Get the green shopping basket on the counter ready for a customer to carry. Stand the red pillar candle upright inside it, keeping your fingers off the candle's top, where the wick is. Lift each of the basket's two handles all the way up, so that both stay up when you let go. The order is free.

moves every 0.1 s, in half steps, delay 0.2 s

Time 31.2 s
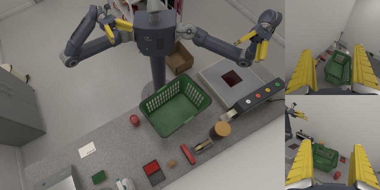C564 R451671420572507431433480428110e348717425 L607687386439507421426462555110e647769434

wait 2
R503502497501500502500
R505508490502498506500
R509512482503498509500e500500500
R513518477506496511500
R516522472506496513500e500500500
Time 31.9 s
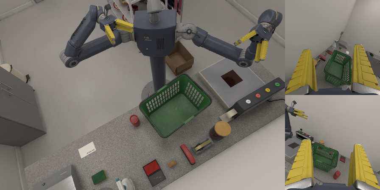C564 R452673418572511432434479428110e348717425 L607687386439507421426462555110e647769434

R519530462509494516500e500500500
R520534458511492520500e500498500
R522540453511492522500e501500497
R524548446511490522500e501500497
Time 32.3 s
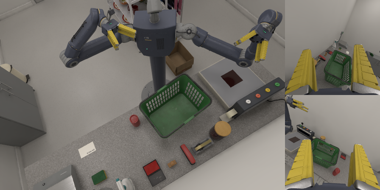C564 R456679411573523436440476423110e349717424 L607687386439507421426462555110e647769434

R523556442513490521500e501502497
R522564438516488522500e501504497
R519572437516488522500e501504497
R516578434515486520500e501504497
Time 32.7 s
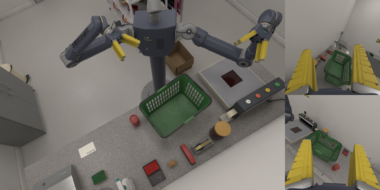C564 R461690399573540444450475417110e349717424 L607687386439507421426462555110e647769434

R513586430517486520500e499506498
R508592428518486517500e501504497
R503600427518488517500e499504498
R496606430518490515500e499506498
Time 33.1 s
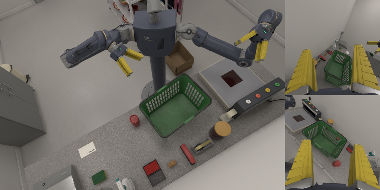C564 R464707385571556458463479410110e350719423 L607687386439507421426462555110e647769434

R489612430517490513500e499506498
R482616432516490511500e498506501
R474618435514492510500e498506501
R468620441513496508500e498506501
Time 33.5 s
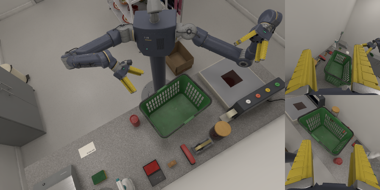C564 R463730370568568471472488405110e350720422 L607687386439507421426462555110e647769434

R463620445513498508500e498506501
R456620449511498509500e498506501
R449618454509498510500e496506501
R443614462507500508500e497506503
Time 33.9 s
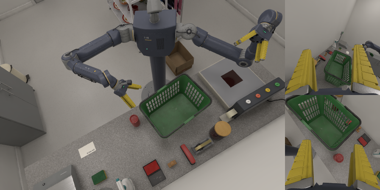C564 R456755358565574480476495403110e349722422 L607687386439507421426462555110e647769434

R441608467507502508500e495504504
R438602472507504508500e497504503
R438596478505504509500e497502503
R440588484503502508500e497502503
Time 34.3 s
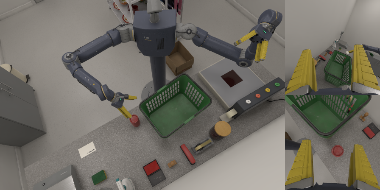C564 R444778351561578484476499403110e348724423 L607687386439507421426462555110e647769434

R443576487503502508500e497502503
R448566490503504508500e499502503
R456556494e499500503
R463544496500502506500e499500503
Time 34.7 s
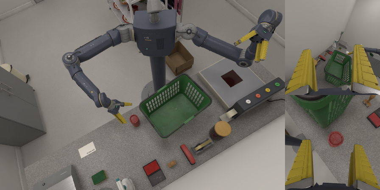C564 R432794348557581485474500403110e348725423 L607687386439507421426462555110e647769434

R472532497
R480520498501502504500e500500500
R490512501e502496499
hold
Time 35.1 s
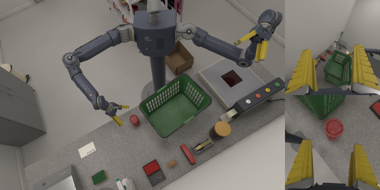C564 R425802347554583485473500404110e347725424 L607687386439507421426462555110e647769434

hold
hold
R511510496
R525522494
R541538491
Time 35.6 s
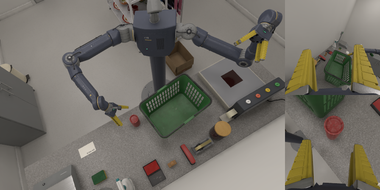C564 R425802347554583485473500404110e348725423 L607687386439507421426462555110e647769434

R549548488500500500494
R553554487
R548556486500500500489
R539548489
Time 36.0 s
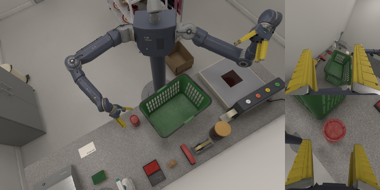C564 R434810345554583485473500404110e354729416 L607687386439507421426462555110e647769434

R527536493
R514520497
R504508499498500501500
hold
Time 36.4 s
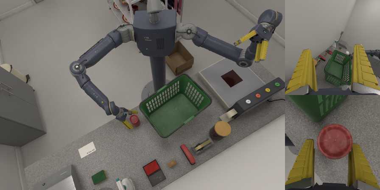C564 R441819344554583485473501404099e358734411 L607687386439507421426462555110e647769434

R500500500500500500460
R500500500500500500460
R500500500500500500460
R500500500500500500460
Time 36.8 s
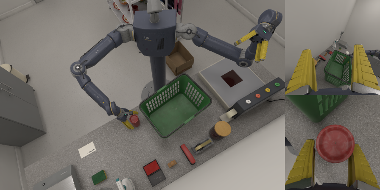C564 R441820343554583485473500404087e358734411 L607687386439507421426462555110e647769434

R500498500500500500460
R500500500500500500490
R500500500500500500490
R500500500500500500490
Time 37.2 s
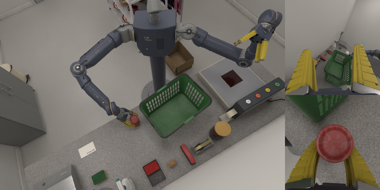C564 R441820343554583485473500404063e358734411 L607687386439507421426462555110e647769434

R500500500500500500490
hold
hold
hold
hold
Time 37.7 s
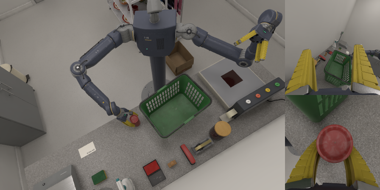C564 R441820343554583485473500404062e358734411 L607687386439507421426462555110e647769434

hold
R497484499
R496466499
R493434498e492458513
R489410497e491446518
R489392497500496500500e490442520
R489390499500494500500e492448520
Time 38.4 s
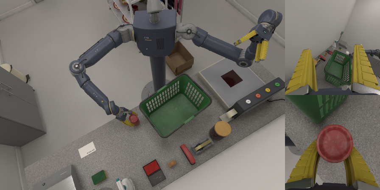C564 R440811343554583485473500404062e357727413 L607687386439507421426462555110e647769434

R493388498500488500500e497452516
R496390499499484498500e503454509
R502390499499480498500
R507390502502478499500
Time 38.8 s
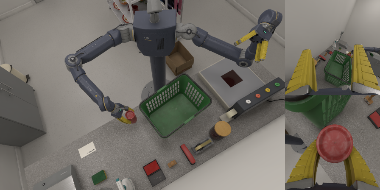C564 R438789343554583488479500402062e356717417 L607687386439507421426462555110e647769434

R516390503502478499500
R527394506500478500500
R541400510500478500500
R556410511500478500500e547450482
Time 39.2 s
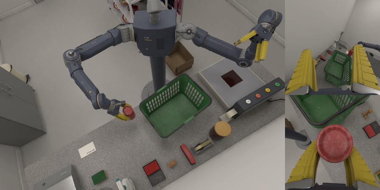C564 R440767343556583496493500400062e360708416 L607687386439507421426462555110e647769434

R572426514500478500500e553456476
R586444518500478500500e556466473
R595462521500478500500e561478467
R602476521499480498500e562484465
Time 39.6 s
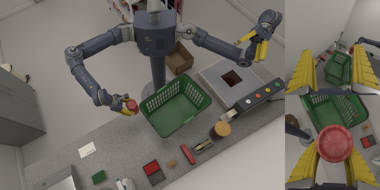C564 R453750346555583505509500400062e370699412 L607687386439507421425462555110e647769434

R604490520499480498500e566490463
R604498522501478497500e569496460
R604506522502478499500
R604510522500480500500
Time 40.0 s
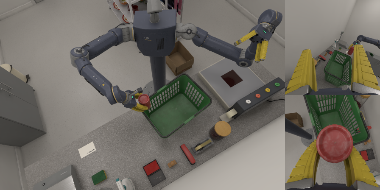C564 R474746351554583513524500403062e384696404 L607687386439507421425462555110e647769434

R604514522499480498500
R604514522499480498500
R602518521499478498500e586510467
R602518521499478498500e590508472
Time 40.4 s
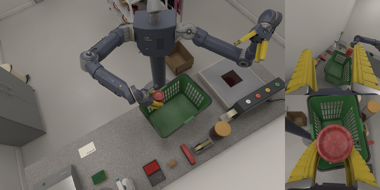C564 R495749356551583522539500408062e401698396 L607687386439507421425462555110e647769434

R599518520500480500500
R592516518500482500500
R570512515499486498500
R546506510499492498500
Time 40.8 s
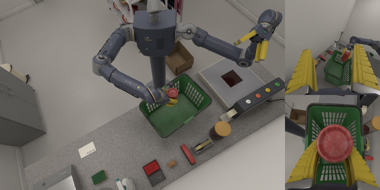C564 R516753360547583530553501415062e420700391 L607687386439507421425462555110e647769434

R521500506
hold
hold
R497498499
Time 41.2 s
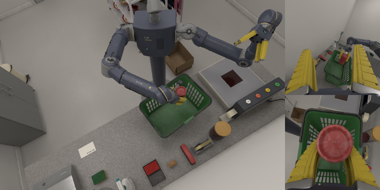C564 R525754362546583532557500418062e426701390 L607687386439507421426462555110e647769434

R500502500
R500516500
R501538502
R505568503
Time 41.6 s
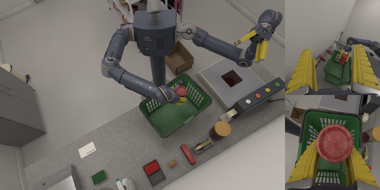C564 R525755362546583532557500418062e425702390 L607687386439507421426462555110e647769434

R508590506
R508602506e501554483
R506602506e503556484
R506604504e504560486
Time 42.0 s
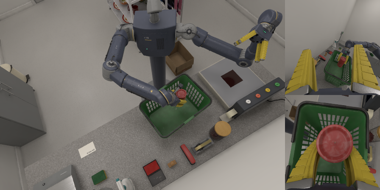C564 R526770363546583532557500418062e425712387 L607687386439507421426462555110e647769434

R506604504e506562487
R503604503e507564489
R503602503e508564491
R501600502e508564493
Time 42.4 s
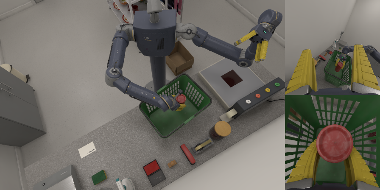C564 R528792364546583532557500418062e426725384 L607687386439507421426462555110e647769434

R501592502e509560495
R500572500e508548497
R500552500e506534498
R500530500
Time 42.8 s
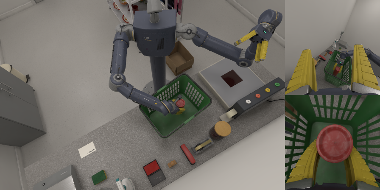C564 R528813364546583532557500418062e428737383 L607687386439507421426462555110e647769434

R501518502500498500533
R500506500
R500502500500500500500
hold
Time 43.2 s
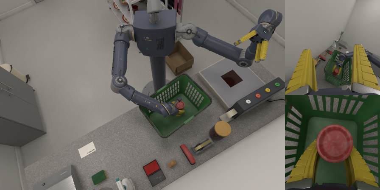C564 R528819364546583532558500418062e429740383 L607687386439507421426462555110e647769434

hold
hold
hold
hold
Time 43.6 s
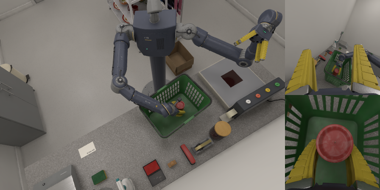C564 R528819364546583532557500418089e429740383 L607687386439507421426462555110e647769434

hold
hold
R492488496
R487470492
R479442486
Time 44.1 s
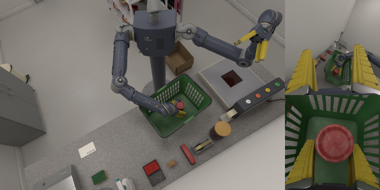C564 R528818364546583532557500418095e429740383 L607687386439507421426462555110e647769434

R475420483 L499502498
R475404481 L493510492501502497500
R479398486 L484524482502504493494
R482396489501500497500 L468544468502508487500
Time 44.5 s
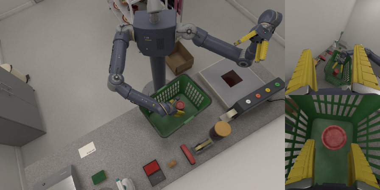C564 R523803361546583532557500418095e424731383 L606687386438507422426462555110e647769434

R485394494503500495491e483440512 L456562458504512482481
R486394496506500494500 L451574449505514477500
R487392500506500494477 L451578449505514477467
R482396502506498492500 L449580449505514477500e487524492
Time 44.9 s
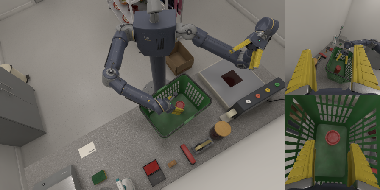C564 R520781359548581533557500418095e420718386 L598699377434517427426469560103e645774433

R475398506506498492465 L448582450505514477472e487522492
R461406511508500491500 L449582449505514477500e489518493
R448414515508500491474 L453584452504514475484e492512496
R430434517508500491500 L453584454504514475500e492510496
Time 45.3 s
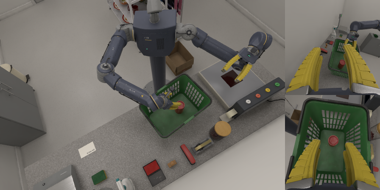C564 R514760360553577536557500418059e413709389 L588716367431530434428479566064e642779431

R416452519508498491480 L453588454507514477479e492510494
R403478519506498492500 L455588458507514477500e491508492
R399498519506500492489 L457590459505514477485
R399518519508500491500 L458592463505512477500
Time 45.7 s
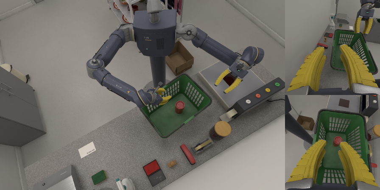C564 R500750364556573539557500418034e401707393 L579731358431543442432487572039e641781431

R403530518508500493500e416530532 L461594465505512477500
R415546516506498494500e429534528 L465592470505512477500
R429554513506498494500e441540524 L468586475505512477500
R452552508 L477566482503510482500
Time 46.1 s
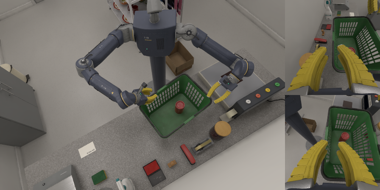C564 R478755368561567542557500418029e378713401 L570753350434558452439496579030e639783428

R474538504503500497500 L486544490503506489500
R492520503 L496522495
L499508498
hold
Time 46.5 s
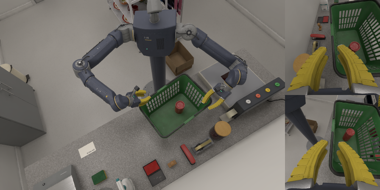C564 R471763369563564544557500418029e372720403 L567763347437564456442500582030e638783427

hold
R499508498 L498506501
R497516499 L497516499
R497528499 L497528499e494522508
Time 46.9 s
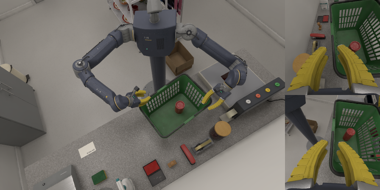C564 R471764368563564544557500418029e372720403 L566764347437564456442500582030e638784427

R497534499 L497534499e493526511
R498534501 L497534499500502500500
R498524501 L497524499
R498512501 L500512500
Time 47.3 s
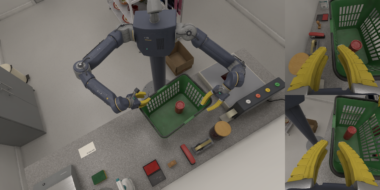C564 R471770368563564544557500418029e372723402 L566770347437564456443500582030e637788429

R500504500
hold
R500500500500500500471 L500500500500500500470
hold
hold
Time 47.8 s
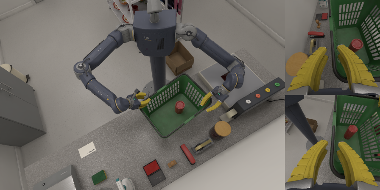C564 R470772368563564544557500418029e371724402 L566772347437564456443500582030e637789430

hold
hold
hold
hold
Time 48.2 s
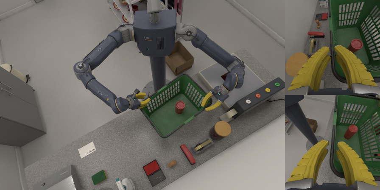C564 R470772368563564544557500418015e371724402 L566772347437564456443500582012e637789430

hold
hold
hold
hold
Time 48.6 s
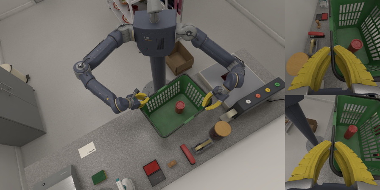C564 R470771369563564544557500418005e371724402 L566771347437564456443500582007e637788430

R504498499496500506500 L496500499504500494500
R504490501492500513500 L496492499508500487500
R508476504486500521500 L493478498514500479500
R512462504481500525500 L490464495518500473500
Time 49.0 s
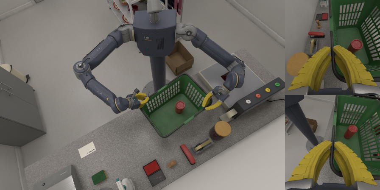C564 R470771368561567543557500418005e372721402 L566771347439567457443500582006e637785428

R515456508478498528500 L487458492520500470500e479414425
R518458511478498530500 L482458491522500470500e470416423
R523462513478500530500 L479462488522500470500
R526464515478500530500e552410512 L475462487522500470500
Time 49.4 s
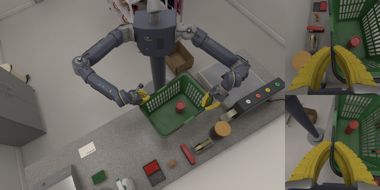C564 R472764370547582533557500418005e378705404 L564764345453582467442501582006e635767414

R528466516478500530500 L472466484522500470500
R531468517478498530500 L469470483522500470500
R534474520477498531500 L467474482522500470500e449394447
R537478522477498531500 L464478480522500470500e443390454
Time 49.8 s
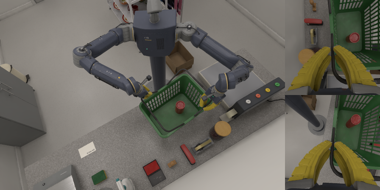C564 R476756373527594519557501418006e389687407 L560756342473594481443500582006e626747401

R537482523478500530500 L463482478522500470500e435392456
R539486523478500530500 L463486477522500470500e425398459
R540492525480498530500 L461490477521500468500e416404463
R540496525480498530500 L463494477519500468500e411412466
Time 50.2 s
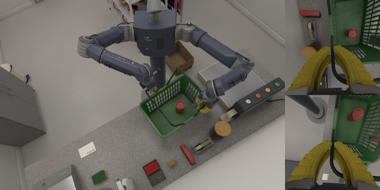C564 R482751377505600504557500418006e405672411 L554751338494600497443499582007e613725392

R532500519485500524500 L468498481515500476500e424432475
R523504513489500516522 L479500486510500484522e444456485
R513506508 L489502493504500492500
hold
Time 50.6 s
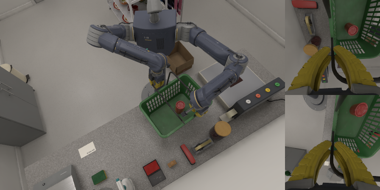C564 R489749381486599490557500418006e422663416 L547749334513599510443499582006e598710387

L500504500500500500500
L500504500
hold
hold
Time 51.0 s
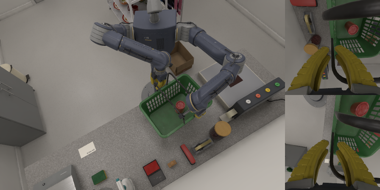C564 R490750382484598489557500418030e423663416 L546750333515598511443500582021e597709386

hold
R508476504 L492476494e484470503
R514448510 L484448490e468446506
R522420516 L477420487e451424510
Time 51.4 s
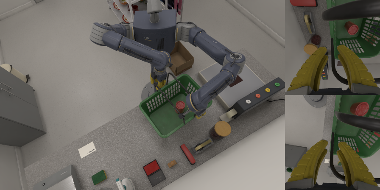C564 R490748382485598489557500418030e423662416 L546749333515598511443500582030e596708386

R524410515 L477410487e446420514
R518414504504500494500 L483412493494500506500
R508428491510500486500 L490426509490500514500
R494450468516500478500 L506450530484500522500
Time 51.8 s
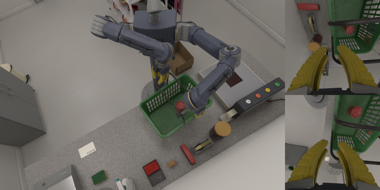C564 R495731385486599490557500418030e425656423 L541731330514599510443500582030e587693389

R485470448520500472500 L513468546482500527500
R480482439522500470500 L521482556478500530500
R479490437521502468500 L520490559479502532500
R477498438520502470500 L523498562481502532500
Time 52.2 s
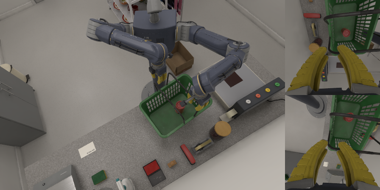C564 R493723376504600503557500418030e416662418 L543723339497600497443501582030e604697395

R476508441520500470500 L522508560481500532500
R480522446520500470500 L520522554481500532500
R484536453520502470500e463568459 L515536546481502532500
R494550468518502473500e465568463 L506552530483502531500
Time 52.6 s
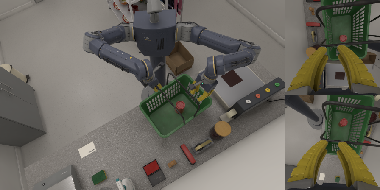C564 R488724364526595518557500418030e407675408 L547724351475595481443501582030e623713403

R501558485515500476500e464568468 L499560515485500526500
R511558501510500484500e473554475 L490560501493500517500e525572513
R518550509e487534485 L480550492
R530528522e502512493 L471532482
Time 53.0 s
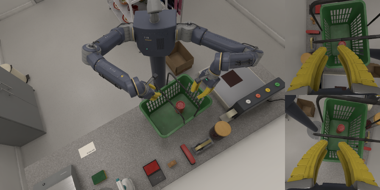C564 R488736360541587528556500417030e400688401 L547735355460587472443501582030e634730409

R540510527e513498496 L465512478
R544500530e518492498 L462502475
R543500528e518494498 L465500476
R538502525e516496497 L467502477
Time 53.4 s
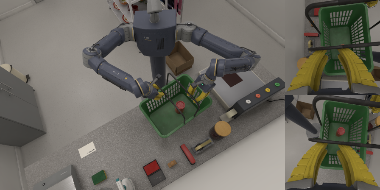C564 R496739365541587528556500417030e402689400 L541739350459587472444499583030e629733404

R533502523e514498497 L470502480498500501500
R525502517e510498499 L476504485
R519502513e508498497 L482504489
R511502507e504500499
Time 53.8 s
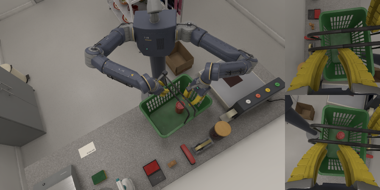C564 R502740369541587528556500417030e406688400 L535740346459587472444500583030e624732399

Re500502500 L497502497
hold
L500500500
R497500499 L503498501
R485500492 L512498511
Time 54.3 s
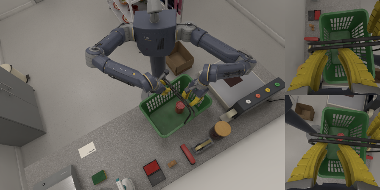C564 R504740370541587528556500417030e406688400 L533740345459587472444500583030e623733398

R468498485501502497527 L525496523500498500526
R445492480503508495500 L540492544497492503500
R425484478503516491540 L550486561494484506540
R413478487506524487540e406510533 L548478575491476511540
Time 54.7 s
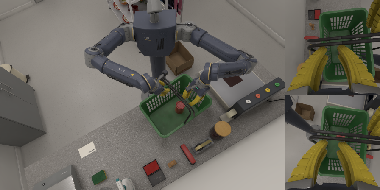C564 R499740368542586528555500417030e401690400 L537740349459586471443500582030e628733403

R410474496508530485540e395510545 L538472578487472513540
R413470504507532483540e393512552 L529470581487470513540
R419466510507530483540e400516554 L522468579489472512537
R436472511506524487540e423512547 L515472565491478511500
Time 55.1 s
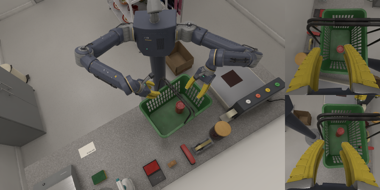C564 R482735366555581523539499408062e380692409 L546735364459580457429502571080e639734416

R454482509506516492528e448508534 L508482544494484508500
R478490505503508495500 L505492522
L502496506501498502500
L500498500
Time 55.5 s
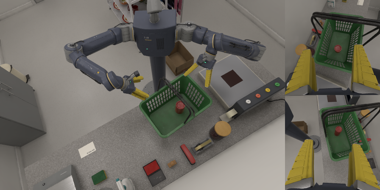C564 R470730368565575516524500403110e368694416 L549730376461574446419500559110e643733421

hold
hold
hold
hold
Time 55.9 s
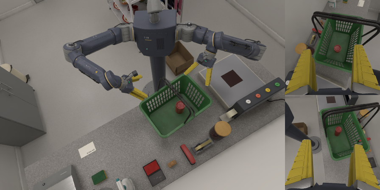C564 R469730368565574516524500403110e368694416 L549730376460574446419500559110e643733421

hold
hold
hold
hold
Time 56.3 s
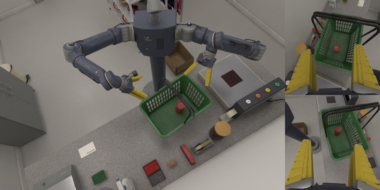C564 R469730368565574516524500403110e368694416 L549730376460574446419500559110e643733421

hold
hold
hold
hold
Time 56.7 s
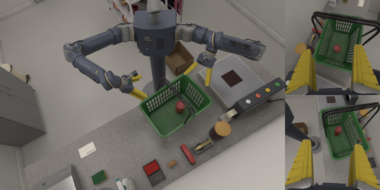C564 R470730368565574516524500403110e368694416 L549730376460574446419500559110e643733421

done
